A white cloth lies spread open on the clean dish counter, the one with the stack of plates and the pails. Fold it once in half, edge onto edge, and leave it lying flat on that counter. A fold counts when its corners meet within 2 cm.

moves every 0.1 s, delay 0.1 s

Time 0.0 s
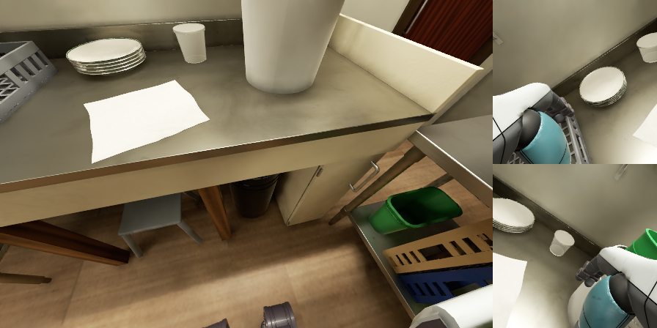C552 R495497350499600500478500598119t521486652i530630654m506630655e608485320 L357494332500600499522499402119t521514652i530370654m506370654e339511222

hold
R500501500 L500501500
Re501498500 Le499498497
R500501500e502495499 Le499494495
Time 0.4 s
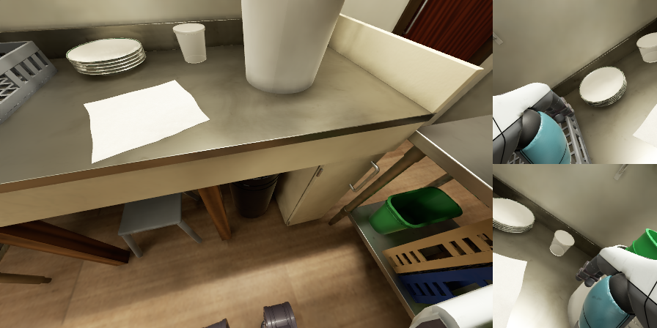C552 R495497350499600500478500598119t521486652i530630654m506630655e608485320 L357494332500600499522499402119t521514652i530370654m506370654e339511222

Re503492498 Le499491493
Re504492499 Le499491492
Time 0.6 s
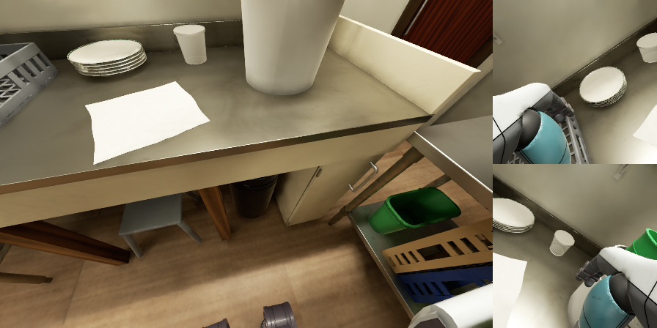C552 R495499350499600500478500598119t521486652i530630654m506630655e608486320 L357496332500600499522500402119t521514652i530370654m506370654e339512222

Re504490499 Le498489491
R500501501e505489499 L500501501e498488490
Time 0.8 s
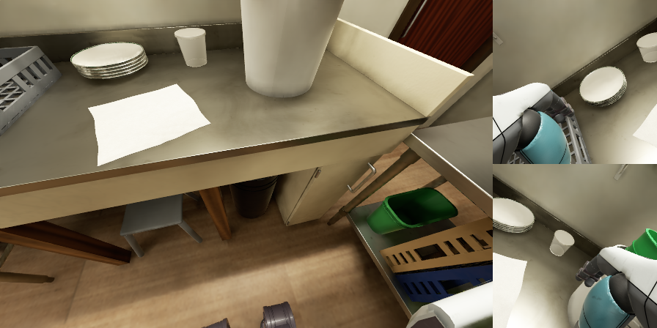C552 R495502351500600500478500598119t521486652i530630654m506630655e608488321 L356499333500600499522499402119t521514652i530370654m506370654e339513221

Re504490498 Le499489491
R500500500e503491498 Le499490492
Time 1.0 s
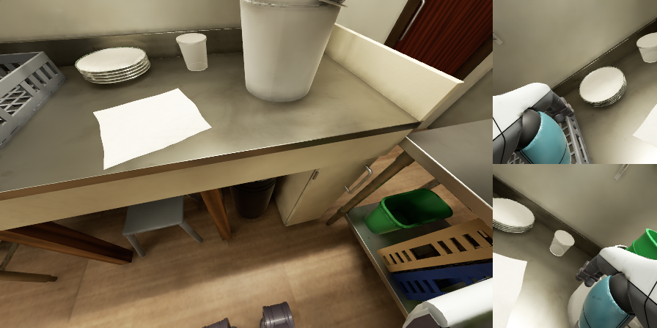C552 R494507352500600500478500598119t521486652i530630654m506630655e609490322 L356504334500600499522499402119t521514652i530370654m506370654e338516220

Re502493499 L500499500e499493494
L500498500e500493498
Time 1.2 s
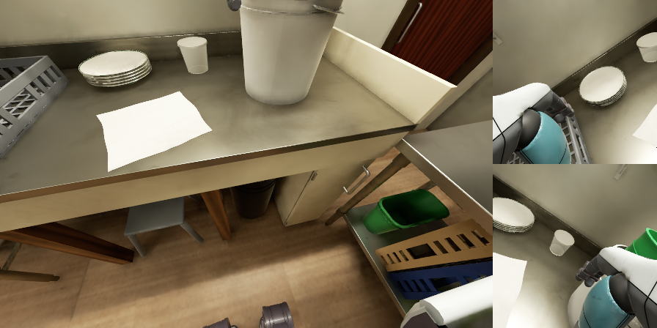C552 R494510353500600500478500598119t521486652i530630654m506630655e610491322 L356507335500600499522499402119t521514652i530370654m506370654e338516219

hold
hold
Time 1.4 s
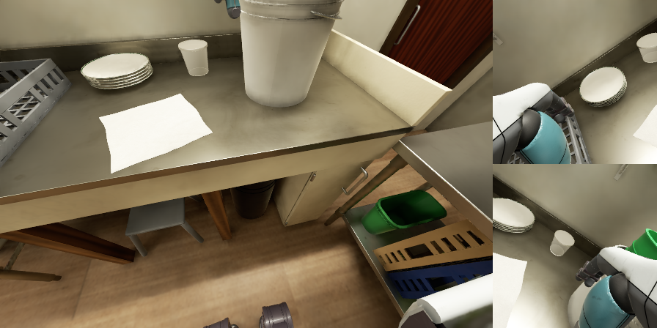C552 R494512354500600500478500598119t521486652i530630654m506630655e610492322 L356509336500600499522499402119t521514652i530370654m506370654e338517219

hold
hold
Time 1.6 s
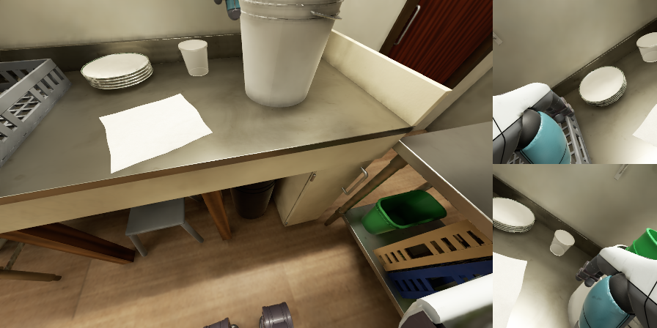C552 R494512354500600500478500598119t521486652i530630654m506630655e610492322 L356509336500600499522499402119t521514652i530370654m506370654e337517219

hold
R495506501500498500500t500503501i500497501m500497500 L510507498500498500500t500497501i500503501m500503500
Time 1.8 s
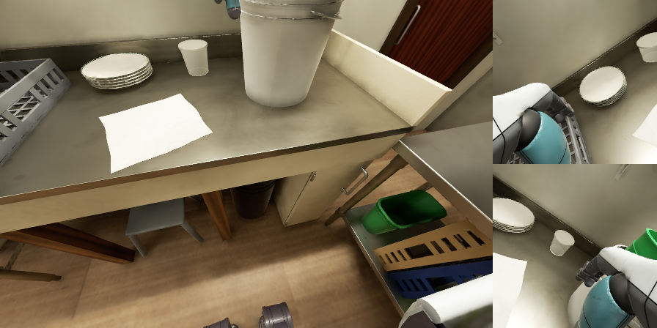C552 R494512354499600500478500598119t521486652i530630654m506630655e610492322 L356509336500600499522499402119t521514652i530370654m506370654e338517219

R489514504500496500500t500506501i500493501m500493500 L521516495500496500500t500494501i500507501m500507500
R483523506500494500500t500509501i500490501m500490500 L531525493500494500500t500491501i500509501m500510500
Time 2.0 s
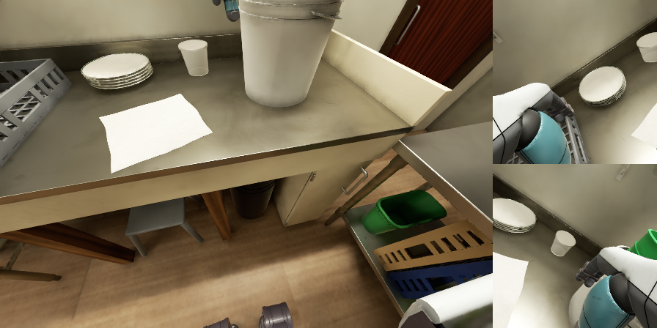C552 R493514354500600500476500597119t521488652i530628654m506628654e610492323 L359511335500600499524499403119t522512652i530372654m506372654e337517219

R480527506500493500500t500510500i500490500m500489500 L537529492500493500500t500490500i500510500m500511500
R479529506500492500500t500510500i500491500m500490500 L540530491500492500500t500490500i500509500m500511500
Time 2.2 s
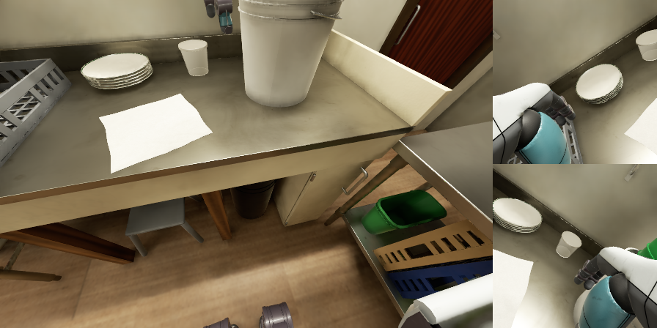C552 R489519355500600500472500596105t522495653i530620655m506621654e608495324 L365517333500600499528499404106t522505653i530379655m506379654e337519217

R479529506500492500500t500511500i500491500m500490500e491513509 L541530491500492500500t500490500i500510500m500510500
R478529507500492500500t500511500i500490500m500490500e491513509 L541530491500492499500t500489500i500510500m500510500
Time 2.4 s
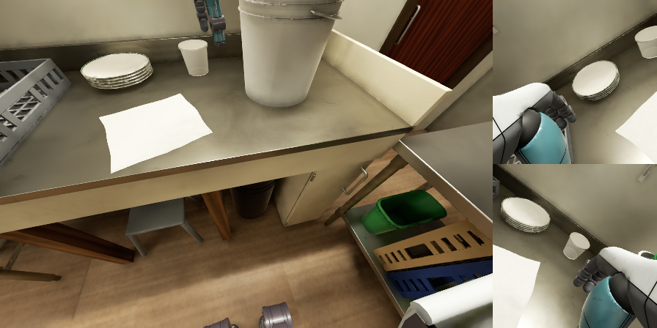C552 R484525356500600500466500594093t522501653i530614655m506615654e606498327 L374523331499600500534500406093t522499653i530386655m506386654e337520216

R478529507500492501500t500511500i500490500m500489500e489514509 L540531491500493499500t500489500i500510500m500510500
R478529507500492501500t500511500i500490500m500489500 L540532491500493499500t500489500i500510500m500511500
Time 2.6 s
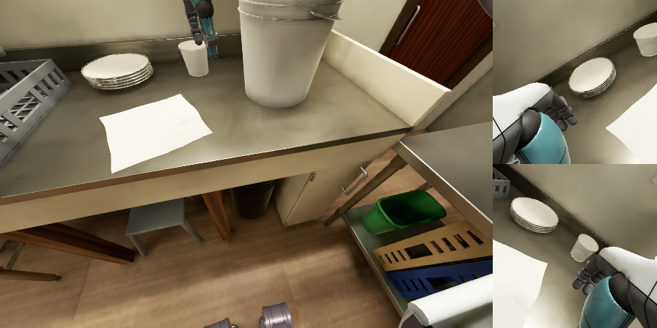C552 R480531358500600500461500592079t522508653i530607655m506608654e603501329 L383530329500600500540500408079t522492653i530393655m506392654e336521217

R479529506500492501500t500511500i500490500m500489500 L541531491500492500500t500489500i500511500m500511500
R479529506501492500500t500510500i500489500m500489500 L541530491500492500500t500490500i500511500m500511500e502500515
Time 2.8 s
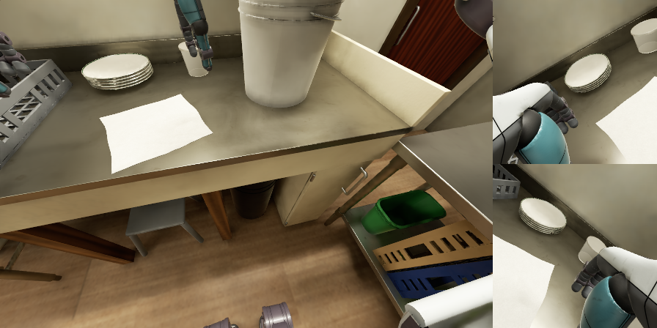C552 R475538360500600500455501590065t521515653i530601655m506601655e601504331 L391537328500600500545500411066t522485653i530399655m506399654e337522218

R480528506501492500500t500509500i500489500m500489500 L539529491500493500500t500491500i500511500m500511500
R482523505500494501500t500509500i500494500m500495500 L533524492500494499500t500491500i500505500m500505500
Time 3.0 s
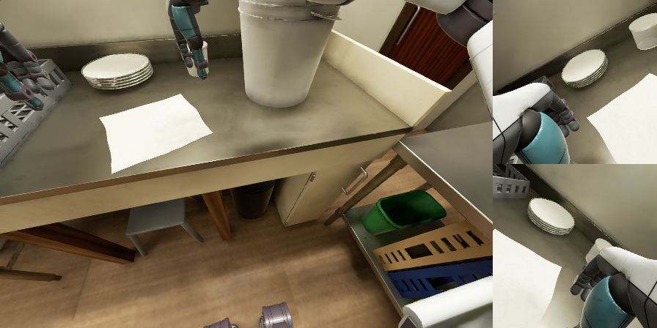C552 R471544361501600500450500587052t521521653i530594655m506594655e598508333 L400543325499600501550501413052t522479653i530407655m506406654e337522221

R487517504500495501500t500502500i500495500m500495500 L525519494499495499500t500498500i500505500m500505500
R493510502t500502500 L513510497t500497500
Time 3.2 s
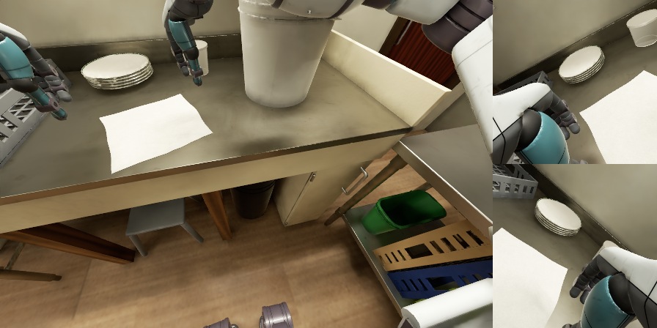C552 R467548362500600500447500585042t521527653i530589655m506590655e595511334 L406548324500600501554501416043t522474653i530410655m506410654e338523225

Ri500497500m500499500 Lt499500500m500501500
Rt500507499i500495499m500498499 L500500499500500500500t500493499i500505499m500502499
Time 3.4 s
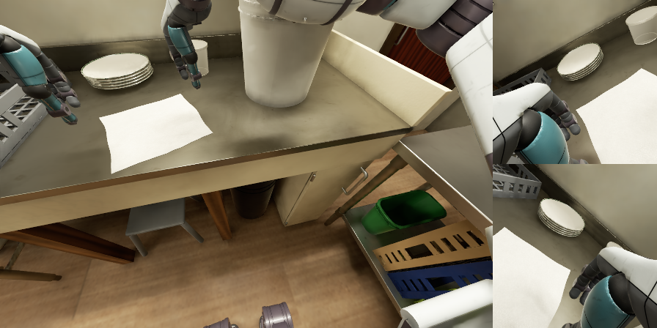C552 R466550362500600500445500584040t522526653i530587655m506587655e594512335 L408550323500600500555500416040t522474653i530413655m506413654e338523227

Rt500502500i500500499m500499500 Lt500498500i500500499m500501500
Ri500501500 Lt500499500i500499500
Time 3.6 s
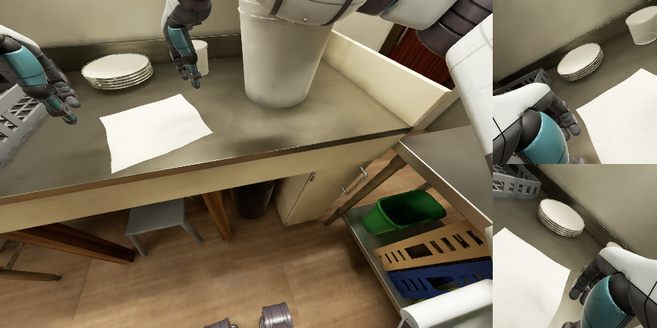C552 R466550362500600500445500584035t522530653i530584654m506587654e595512335 L408549323500600500555500416036t522471653i530415654m506413654e339523228

R498502502 L500502503
R491510507 L498510511
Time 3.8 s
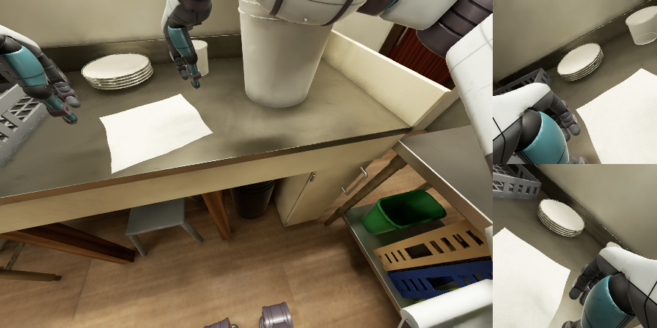C552 R466550362500600500445500584036t521529653i530586654m506586654e595512335 L408550323500600500555500416037t521471653i530414654m506414654e339523228

R482519513 L495520521
R475528518 L493529529e503508512
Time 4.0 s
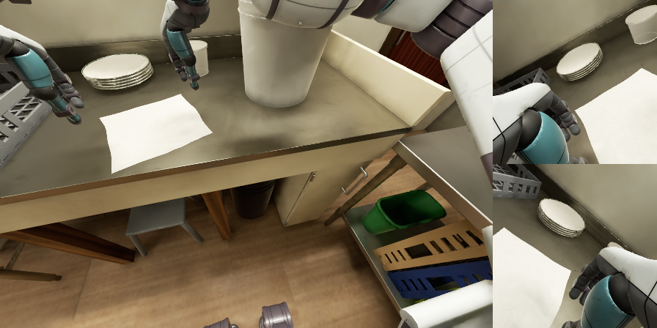C552 R464552364500600500445500584037t521529653i530586655m506586654e593513336 L408552326500600500555500416037t521471653i530413655m506414654e338524229

R473533521 L492535531e502508510
R475537519 L493538529500501500500
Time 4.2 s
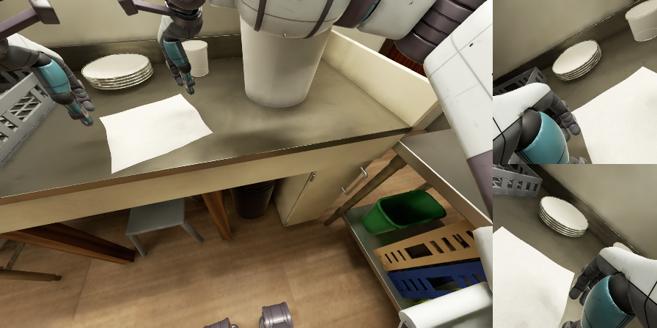C552 R458559368500600500445500584037t521529653i530586655m506586654e589516337 L406559333500600500555500416037t521471653i530413655m506414654e339525231

R479537516 L495539524
R486536511 L497537516
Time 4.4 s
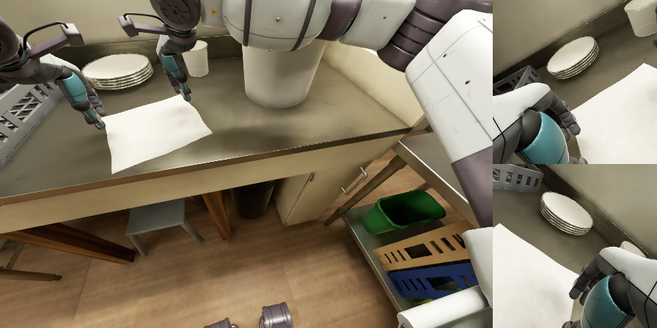C552 R453567372500600500445501584037t521529653i530586655m506586654e583520339 L405567338500600499554499416037t521471653i530413655m506414654e340528234

R491532506 L497532510
R497523503500501501500 L499524504
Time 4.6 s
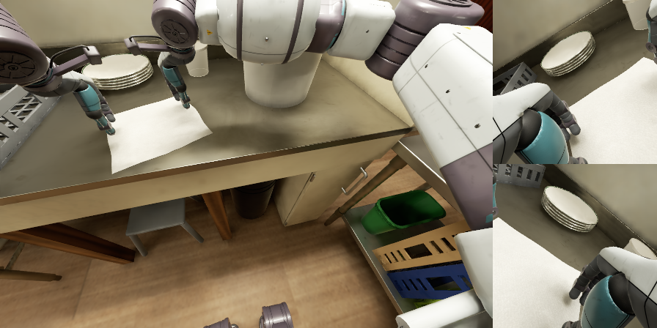C552 R450574374501600500445501584037t521529653i530586655m506586655e580524340 L404575341500600499554499416037t521471653i530413655m506414654e340531235

R499517500 L500517500
R501511499500500500500 L500511499
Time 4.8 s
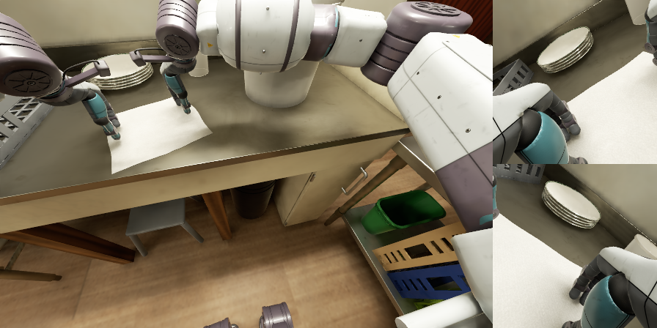C552 R450579374500600499446501584037t521529653i530586655m506586654e579527341 L404579342500600499554499416037t521471653i530413655m506414654e340534236

R500509499 L500510499
R500506500
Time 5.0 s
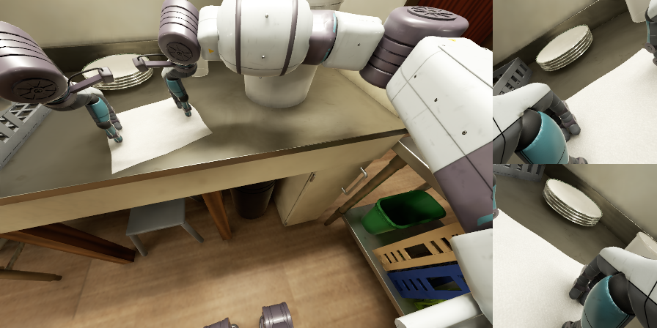C552 R450581374500600499446501584037t521529653i530586655m506586654e579529341 L404582342500600500554500416037t521471653i530413655m506414654e340535235

L500503500
Ri500501500
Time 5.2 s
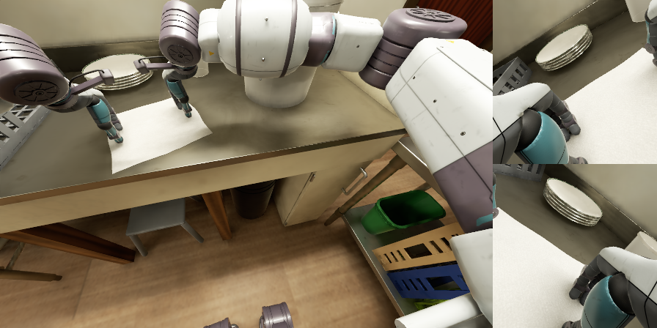C552 R450582375500600500446500584037t521529653i530586655m506586654e579529341 L404582342500600500554500416037t521470653i530413655m506414654e340535235

hold
Rt500502500i500498500m500498500 Lt500499500i500502500m500502500
Rt500505500i500495500m500495500 Lt500496500i500505500m500505500
Rm500495500 L500504501i500505500
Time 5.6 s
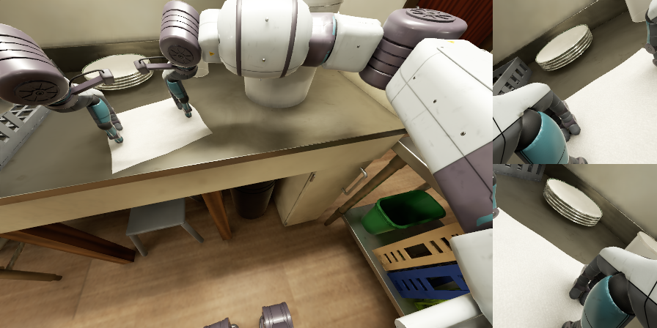C552 R450582374500600500446500584036t521529653i530586655m506586654e579529341 L404582342500600500554500416036t521471653i530414655m506414654e340535235

Rt500505500i500495500m500495500 Lt500496500i500506500m500505500
R500503501t500504500i500495500m500495500 Lt500496500i500506500m500505500
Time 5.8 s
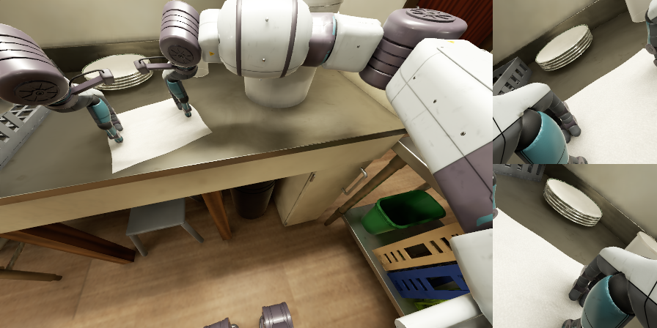C552 R450582374500600500446500584029t521533653i530583655m506582655e579529341 L404582342500600500554500416031t521469653i530417655m506418654e340535235

Rt500504500i500495500m500495500 Lt501496500i500506500m500505500
Rt500504500i500495500m500495500 L499504500t500495500i500506500m500505500
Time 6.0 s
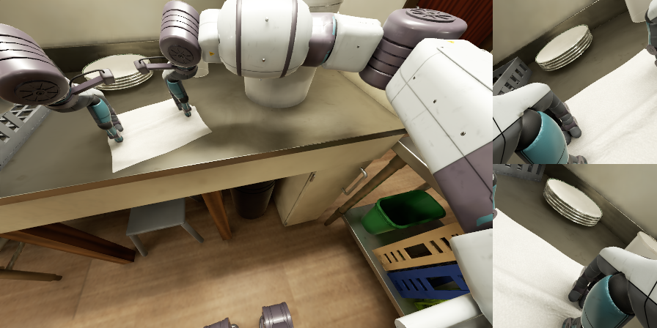C552 R450582375500600500446500584024t522535653i530580655m506579655e579529341 L404582342500600500554500416027t521468653i530420655m506421655e340535236

Rt500505500i500495500m500495500 Li500506500m500505500
Rt500505500i500495500m500495500 Lt500495500i500506500m500505500
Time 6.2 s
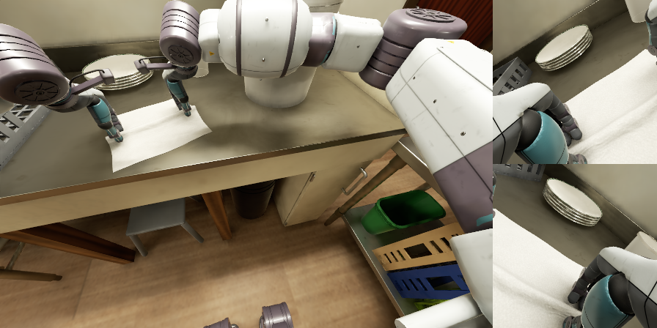C552 R450582375500600500446500584019t522537653i530577655m506576655e579529341 L404582342500600500554500416022t521466653i529424655m506424655e340535236

Rt500505500i500495500m500495500 Lt500495500i500506500m500505500
Rt500505500i500495500m500495500 Lt500495500i500507500m500505500
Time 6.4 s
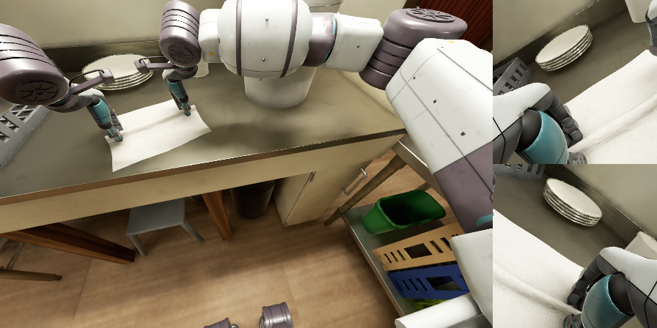C552 R450582375500600500446500584013t522540654i529574655m506573655e579529341 L404582342500600500554500416016t521463653i529427655m506427655e340535235

Rt500506500i500495500m500495500 Lt500495500i500507500m500505500
Rt500506500i500494500m500494500 Lt500494500i500507499m500505500
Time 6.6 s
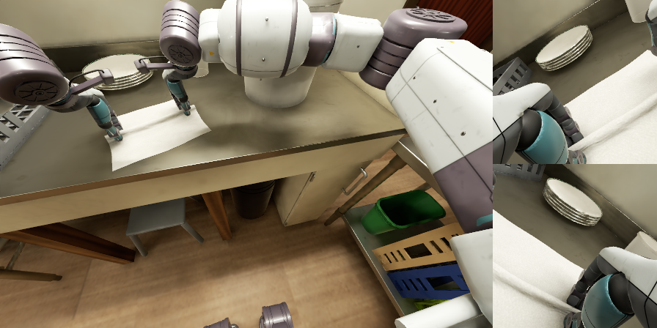C552 R450582375500600500446500584008t522542654i529571655m506570655e579529341 L404582342500600500554500416010t521461653i529431655m506430655e340535235

Rt500507500i500494500m500494500 Lt500494500i500507499m500505500
Rt500507499i500494499m500494499 Lt500494500m500505500
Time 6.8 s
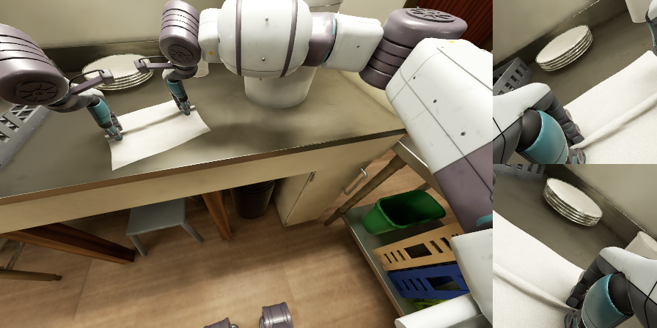C552 R450582375500600500446500584002t522545654i529568655m506567655e579529341 L404582342500600500554500416004t521458654i530435655m506433655e340535235

Rt500508499i500494499 Lm500505500
Rt500509497m500498499 Lt501487496i500508497m500504498
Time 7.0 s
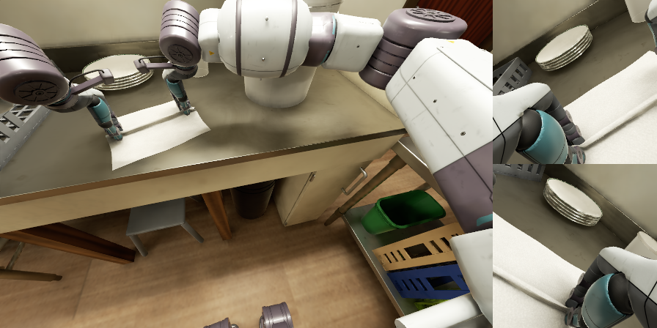C552 R450582375500600500446500584000t522547654i530566655m506563655e579529341 L404582342500600500554500416000t521457654i530437655m506436655e340535236

Rt501520493i500488495m500495497 Lt502476492i499516494m500507496
Rt503530489i499481492m501491496 Lt503468487i499521491m501509495
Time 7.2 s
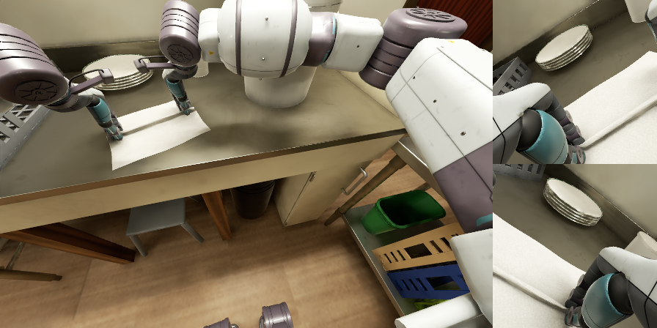C552 R450582375500600499446500584000t522547655i530565656m506562655e579529341 L404582342500600500554500416000t521456654i530437655m506438655e340535236

Rt503533486i498479490m501490495
hold
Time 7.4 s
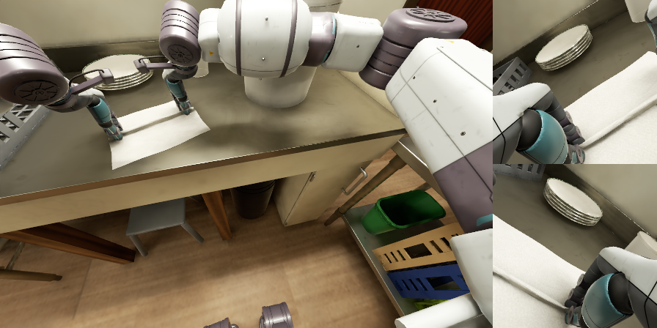C552 R450582375500600500446500584000t522548654i531565656m506561654e579529341 L404582342500600500554500416000t521455654i529437655m506441653e340535236

hold
Ri493480492 Li501521491
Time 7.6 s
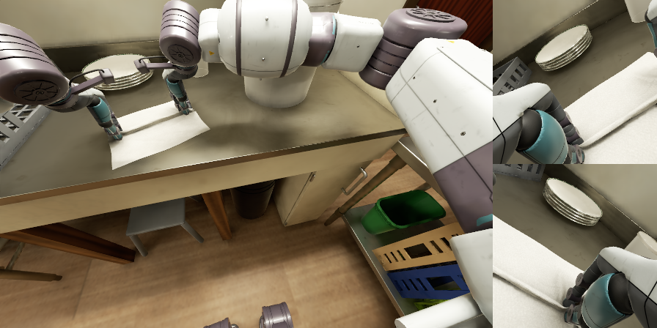C552 R450582375500600500446500584000t524549654i536564655m506558653e579529341 L404582342500600500554500416000t520455654i527437655m507441653e340535236

R499503500t501531487
Re500497500 L499503501
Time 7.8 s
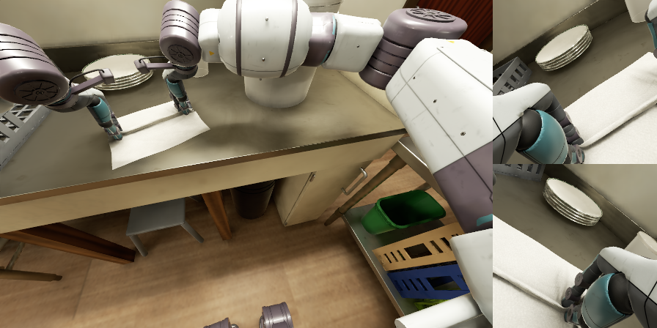C552 R450582375500600500446500584000t524550654i536564655m506558653e579529341 L404582342500600500554500416000t521455654i528438655m507441653e340535236

R500498501i494480491 L499499501e500495500
R500492501 L499492501
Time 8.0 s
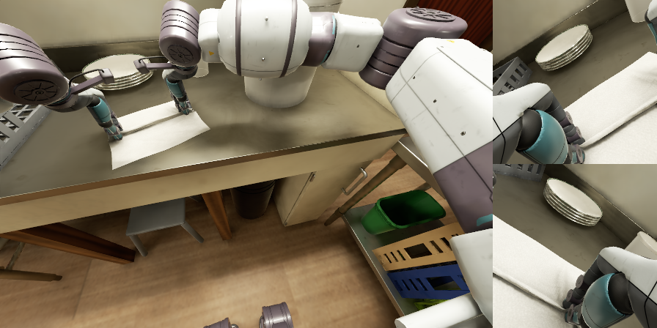C552 R450582374500600500446500584000t523550654i534564655m506558653e579529341 L404582342500600500554500416000t521455654i530438655m507441653e340535236

R499483502 L498484502
R498477503 L498478502
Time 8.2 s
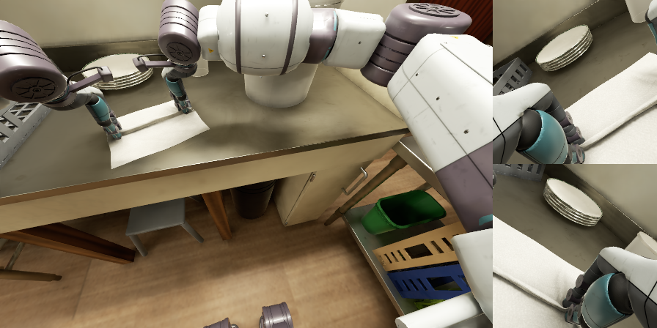C552 R450580374500600499446501584000t523550654i535564656m506559653e579527341 L404580342500600500554500416000t521455654i530438655m507441653e340533235

R496475505 L496475505
R495478507 L495477507
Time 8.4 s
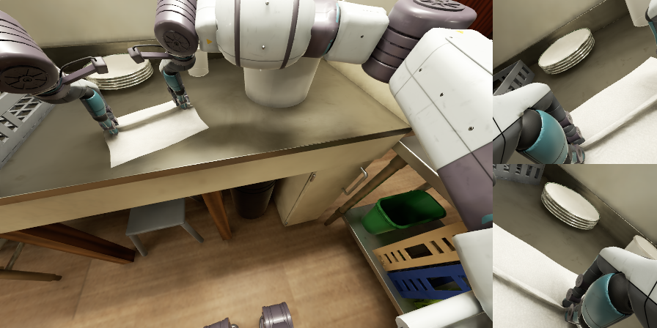C552 R449575375500600499446500584000t524550654i535565656m506559653e579525341 L404576343500600500554500416000t521455654i530438655m507441653e340532236

R496487506 L496487506
hold
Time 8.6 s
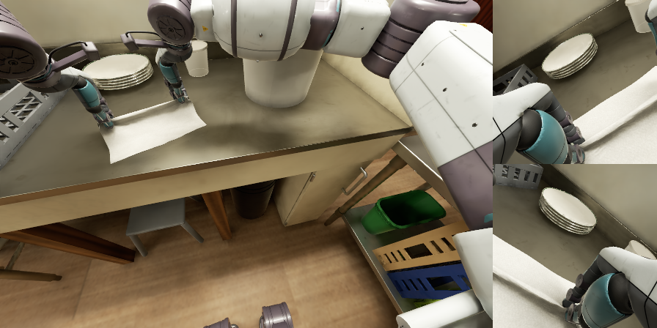C552 R448571376500600499446501584000t524550654i535565656m506559653e577523341 L403571344500600500554500416000t521455654i530438655m507441653e340531237

hold
hold
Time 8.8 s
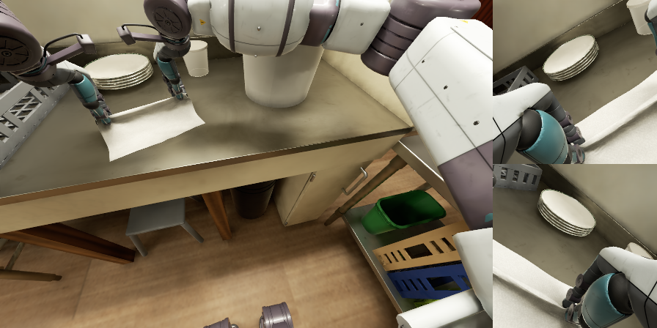C552 R448570377500600499446501584000t524550654i535565656m506559653e577522341 L402570345500600500554500416000t521455654i530438655m507441653e341531237

R495485508 L495485508
R489471517 L489471517e503488508
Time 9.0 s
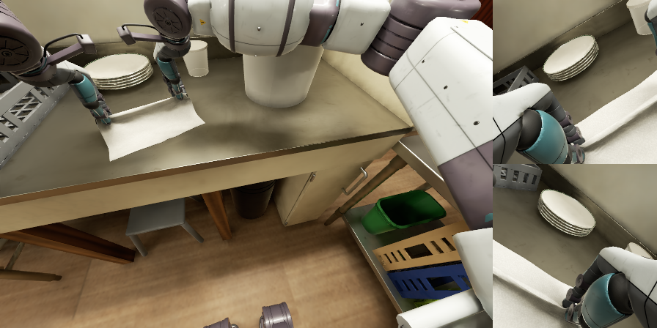C552 R448569377500600499446501584000t524550654i535565656m506559653e577522341 L402570345500600500554500416000t521455654i530438655m507441653e341531237

R484462523 L484462524e505483512
R483463525 L482463526
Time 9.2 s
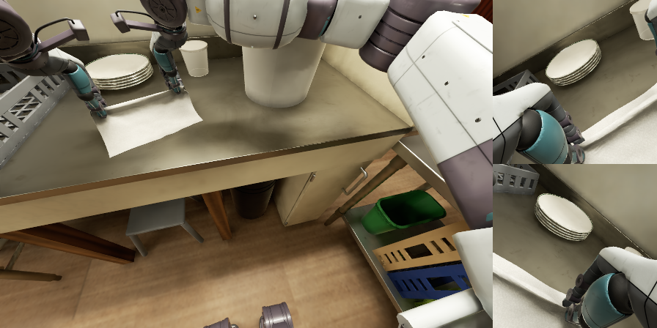C552 R446563380500600499446500584000t524550654i535565656m506559653e574519341 L400564348500600500554500416000t521455654i530438655m507441653e341528239

R483465526 L483465526
R485471523 L485472523
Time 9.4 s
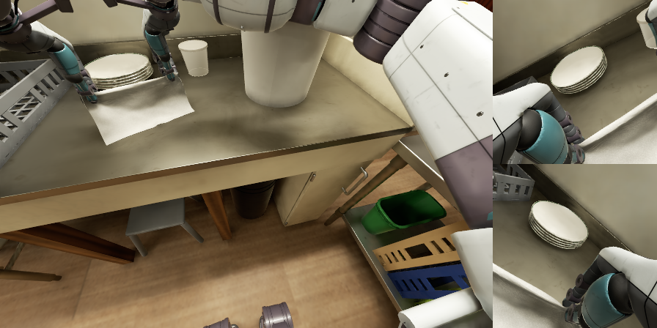C552 R442555386500600499446501584000t524550654i535565656m506559653e569516341 L397555354500600500554500416000t521455654i530438655m507441653e343525242

R493484511 L493483511
R502496498 L502496497
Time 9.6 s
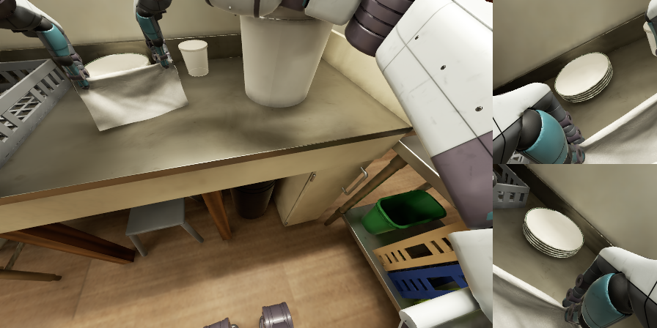C552 R439549391500600499446501584000t524550654i535565656m506559653e563513341 L393549359500600499554499416000t521455654i530438655m507441653e344523245

R511509485503500502500 L510510484502500501500
R516519477505500503500 L515520477504500503500e493507483
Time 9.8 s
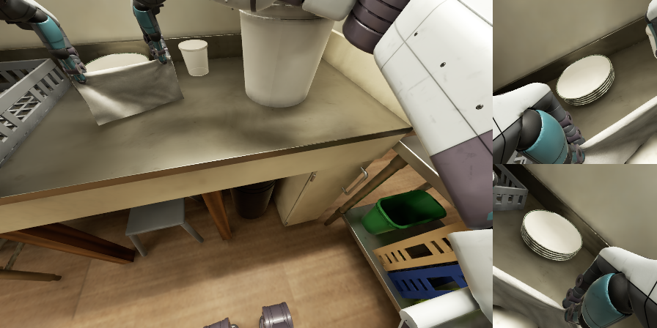C552 R439548391500600499446501584000t524550654i535565656m506559653e564512340 L394548358500600500554499416000t521455654i530438655m507441653e344523245

R519526472506500504500 L519525472506500504500e493508481
R520527470506500504500 L520526470507500504500e493508480
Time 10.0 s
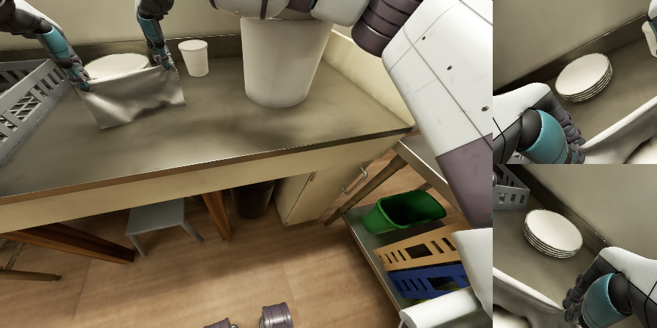C552 R442551386498600503446497584000t524550654i535565656m506559653e569514341 L396552354498600502554503416000t521455654i530438655m507441653e343524242

R520528469507500504500 L520527469507500504500
R520528470507500505500 L519528469507500505500
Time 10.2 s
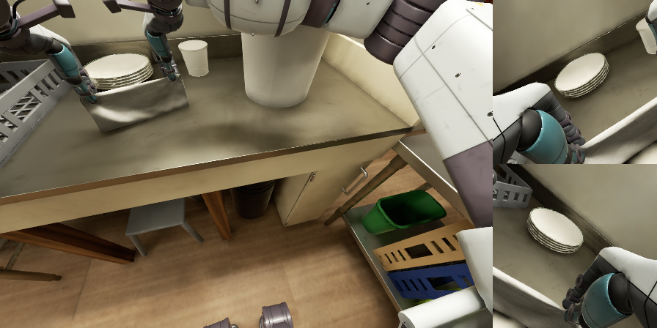C552 R446558380495600508446491584000t524550654i535565656m506559653e577518340 L400558348495600508554509416000t521455654i530438655m507441653e341526237

R519531471507500505500 L519530470507500505500
R518529474507500505500 L518529474507500505500
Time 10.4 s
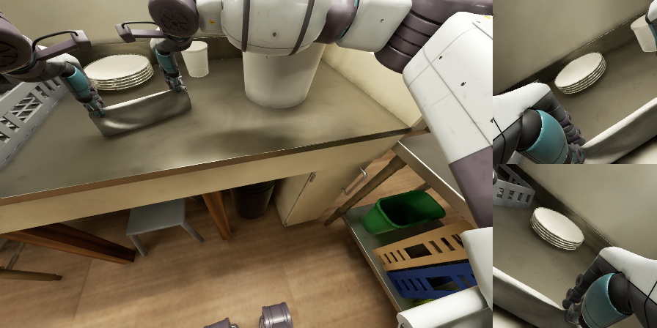C552 R450564374492599514447484583000t524550654i535564656m506559653e584522339 L404564342491599513553516417000t521455654i530438655m507441653e340530234

R515527478507500504500 L515528478507500504500
R512525482506500504500 L512524481506500504500e499508496
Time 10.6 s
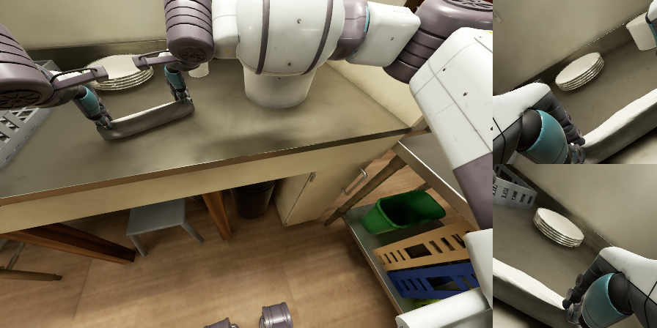C552 R454570369488597519447477582000t524550654i535564656m506559653e590526338 L408570336488597519553523418000t521455654i530438655m507441653e339533232

R508519486 L508519486
R506514491 L506513491
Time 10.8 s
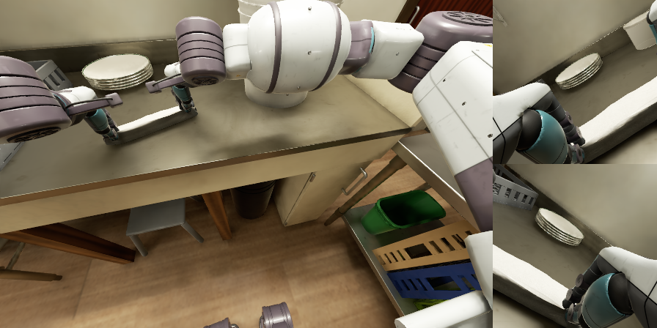C552 R456575365485596524448472581000t523550654i535564656m506559653e594531337 L410575332485596524552528419000t521455654i530438655m507441653e339535231

R503507496500500500500 L503508496
hold
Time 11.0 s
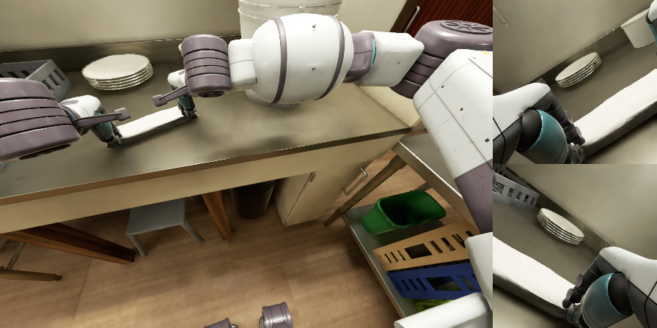C552 R457577362484596525448470580000t523550654i535564656m506559653e595533337 L412578330484596525552529420000t521455654i530438655m507441653e339535231

hold
hold
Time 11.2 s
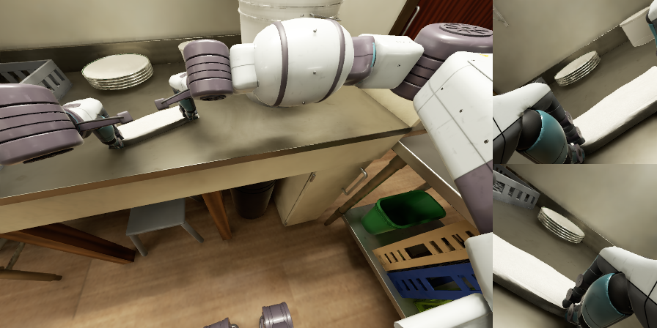C552 R458578362484596525448470580000t523550654i535564656m506559653e596533337 L412579330484596524552529419000t521455654i530438655m507441653e339536231

hold
R501500500499500499500t501526489i494482492m500496497 L500500499t503472489i499516493m499504497
R501500499498500499500t499508496i495496497m500509501 L501500498499500499500t502489495i499500499m499491500
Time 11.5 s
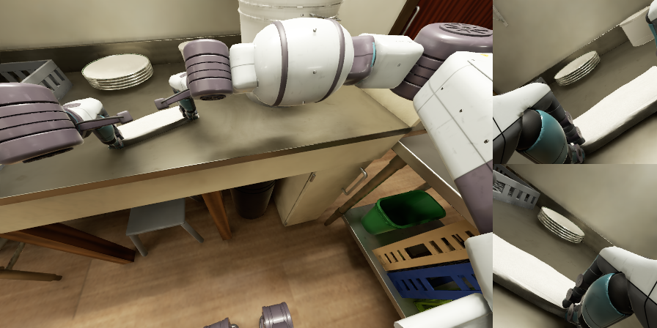C552 R458578362484596525448470580000t523550654i535564656m506559653e596533337 L412579330484596524552529419000t521455654i530438655m507441653e339536231

R501500498497500498500t498486500i496515499m500520502 L501500498498500498500t500510499i499482500m499480501
R502500498497500498500t499479500i499518500m500525502 L500499499497500498500t500518500i497476500m500476502
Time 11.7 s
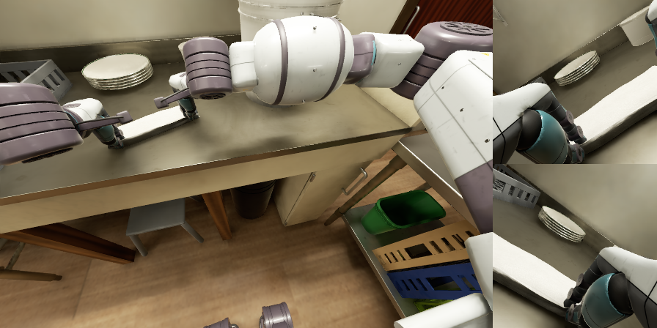C552 R458578362485596523448472581000t522551653i532567656m505561652e596533337 L412579329485596524552528419000t521453653i533438655m506439653e339536231

R501500499496500497500t500476500i499519499m500519500 L500499499495500497500t500521501i498478499m500482501
R501500499495500496500t500488500m500510500 L501500498494500496500t500510501i499489500
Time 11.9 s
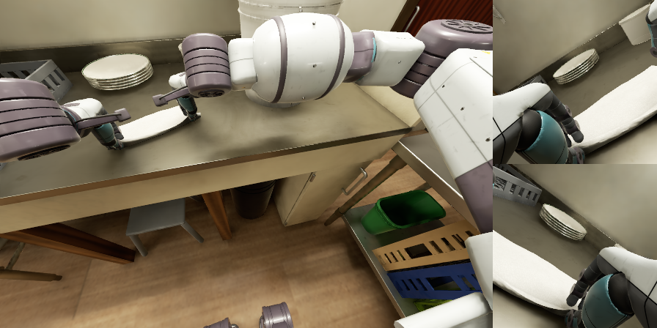C552 R458578361486597521448475581016t521540653i530577655m506577654e595532337 L412579329486597522552526419018t521461653i531424655m506422654e339535230

R501499498493500495500t500496500i499504499 L502500498493500496500i500497500
R502499497492500495500i500501500e496487501 L501500498492500495500
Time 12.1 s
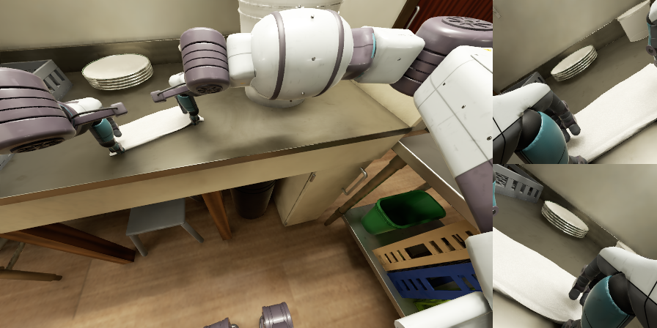C552 R459578361489598518447479582037t521529653i530586654m506586654e594531337 L413579329489598517553521418037t521471653i529413654m506414654e339535230

R502500497491500494500t500501500 L502500497491500494500
R503501496490500494500 L501501496490500493500
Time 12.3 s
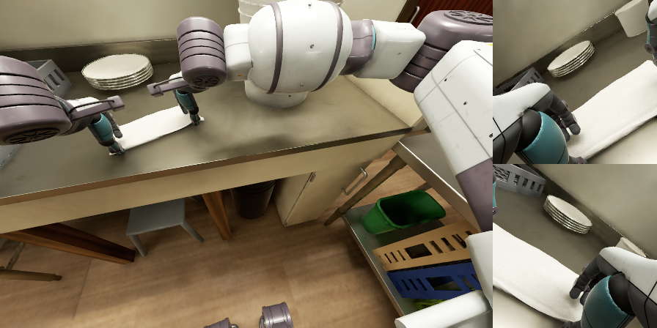C552 R459578360492599512446486583038t521528653i530587654m506587654e593528337 L413579328492599512554514417038t521472653i530413654m506414654e339534231

R504502497489500493500 L501503495490500493500
R505504497490500493500 L501504494490500494500
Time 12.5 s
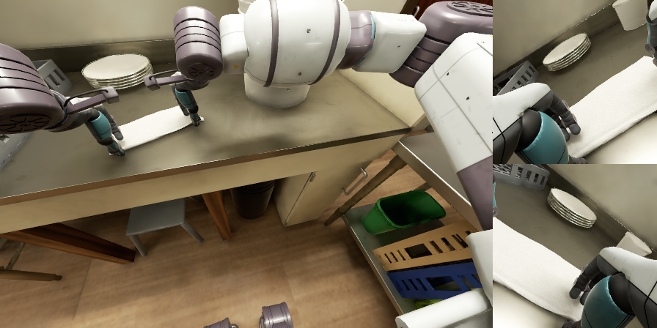C552 R460579359497600505446494584038t521529653i530587654m506587654e592526338 L414579327497600505554505416038t521471654i530413654m506414654e339534231

R505505496492500495500 L502505493491500495500
R505505494493500496500 L503505493493500496500
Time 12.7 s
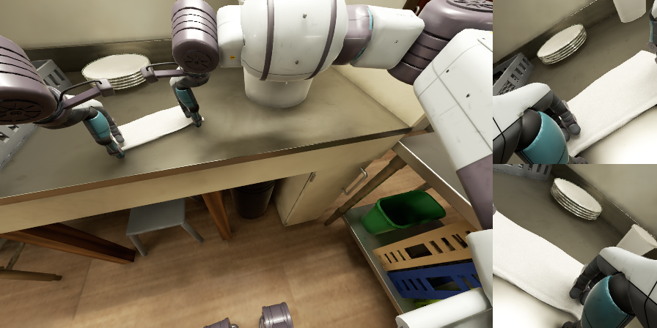C552 R461579358502600497446503584038t521529653i530587654m506587654e590525338 L414580325502600497554497416038t521471654i530413654m506414654e339534231

R504503495 L503504495
R502502497 L502502497
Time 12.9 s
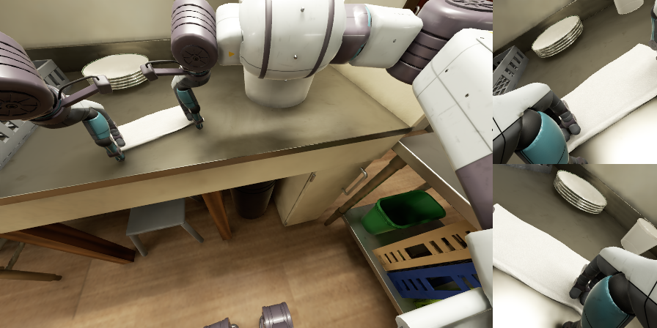C552 R463581357505600492446509584038t521529653i530587654m506587654e590525338 L415581323505600492554491416038t521471654i530413654m506414654e339534231

R501500499
R500498500 L500498499m500499500
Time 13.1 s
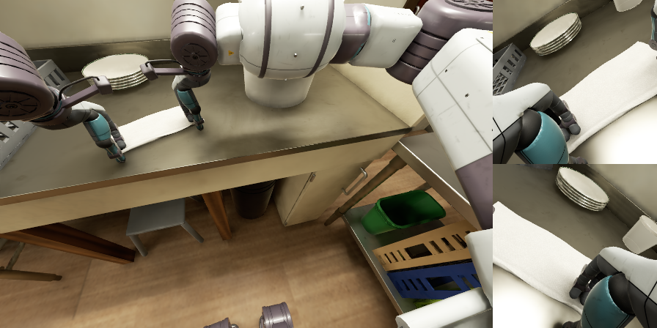C552 R463581356505599491446510584038t521529653i530587654m506587654e590525338 L416581323505599491554490416038t521471654i530413654m506414654e339534231

R501491501 L499491500e500494500
R501481502501500500500e502491499 L497481500501500500500e500491498
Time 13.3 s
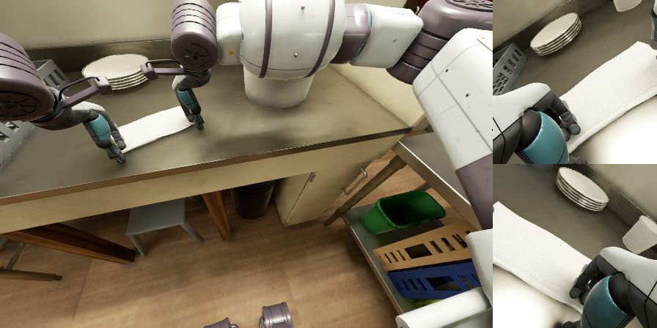C552 R463581356505599491446510584038t521529653i530587654m506587654e590525338 L416581322505599491554490416038t521471654i530413654m506413654e339534231

R504468504502500501500e504483497 L495467498502500501500e499488495
R506456505502500502500e508476494 L492456497502500501500e499485494
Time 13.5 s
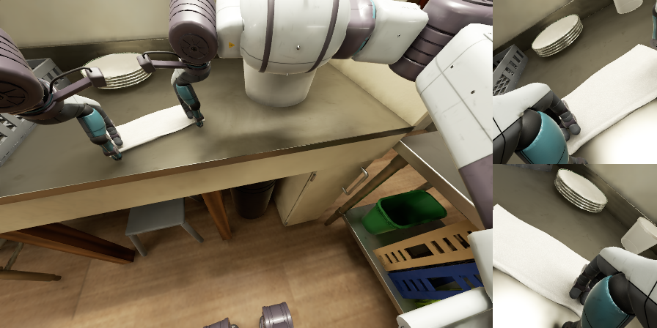C552 R463576356505600492446510584038t521529653i530587654m506587654e591523337 L415577322505600492554490416038t521471654i530413654m506413654e339531230

R508451507503500502500 L490451496503500502500e499483493
R508449509503500502500 L489449497503500502500
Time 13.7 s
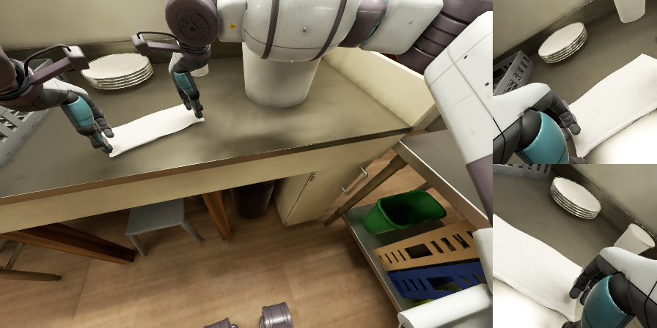C552 R465568357504600493446508584038t521529653i530587654m506587654e592519337 L414568322505600493554492416038t521471654i530413654m506413654e339529229

R506453510503500502500 L488452498503500503500
R505458510503500502500 L489457499503500502500
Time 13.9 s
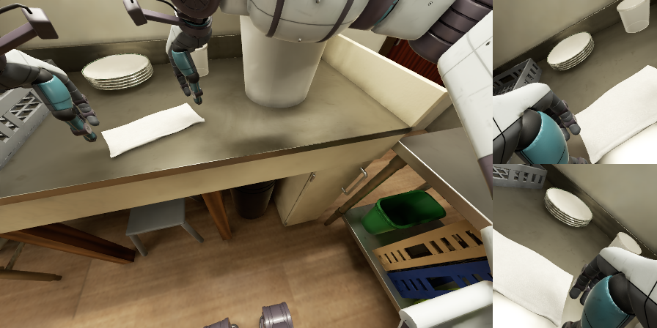C552 R466557359502600496446505584038t521529653i530587654m506587654e594514336 L411558321503600496554495416038t521471654i530413654m506413654e338525228

R504468508 L492468500502500502500
R502477505502500501500 L495478500501500501500
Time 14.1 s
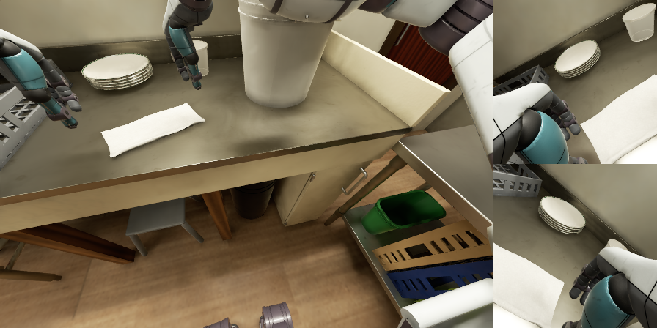C552 R467548362501600498446502584038t521529653i530587654m506587654e595511334 L409548321501600499554498416038t521471654i530413654m506413654e338523227

R501489503 L497489500
R500497501
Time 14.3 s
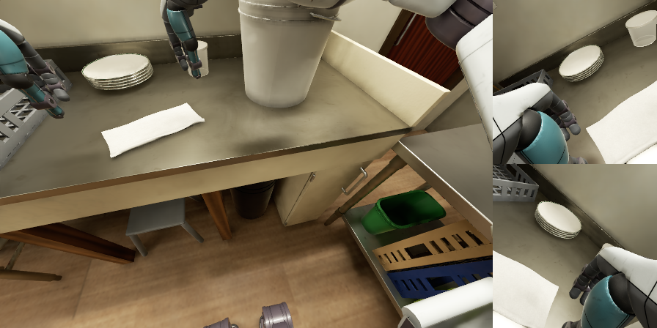C552 R468543363500600499446501584038t521529653i530587654m506587654e595509334 L408543321501600500554499416038t521471654i530413654m506413654e338522227

hold
hold
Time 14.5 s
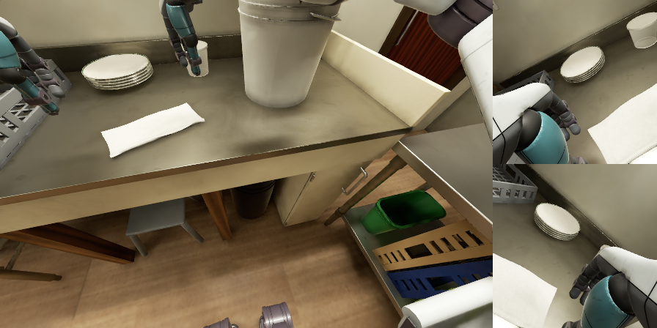C552 R468542363500600500446500584038t521529653i530587654m506587654e595508334 L407542321501600500554499416038t521471654i530413654m506413654e338521226

L500500500
hold
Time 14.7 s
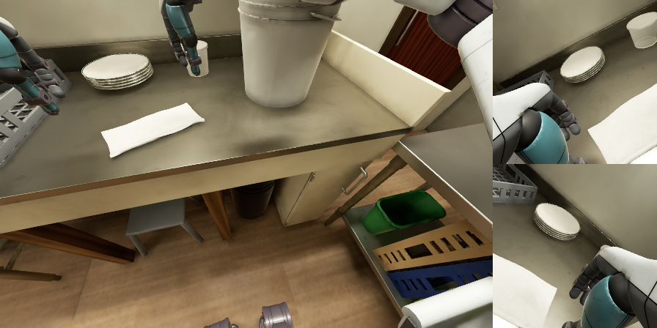C552 R468542363500600500446500584038t521529653i530587654m506587654e595508334 L407542321501600500554499416038t521471654i530413654m506413654e338521226

hold
hold
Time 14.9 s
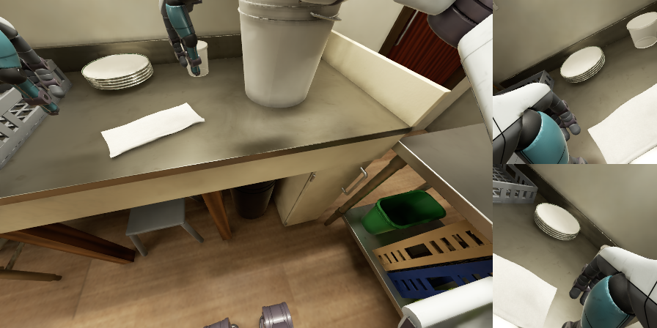C552 R468542363500600500446500584038t521529653i530587654m506587654e595508334 L407542321501600500554499416038t521471654i530413654m506413654e338521227

hold
hold
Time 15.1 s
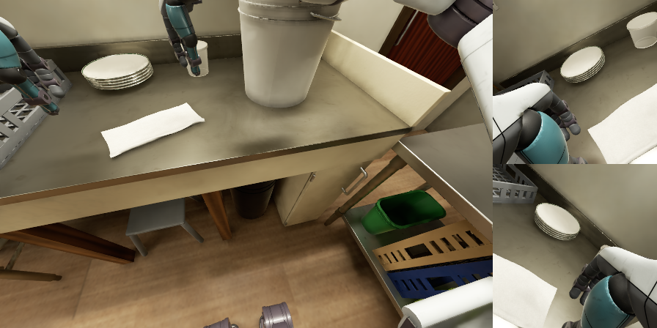C552 R468542363500600500446500584038t521529653i530587654m506587654e595508334 L407542321501600500554499416038t521471654i530413654m506413654e338521227

done
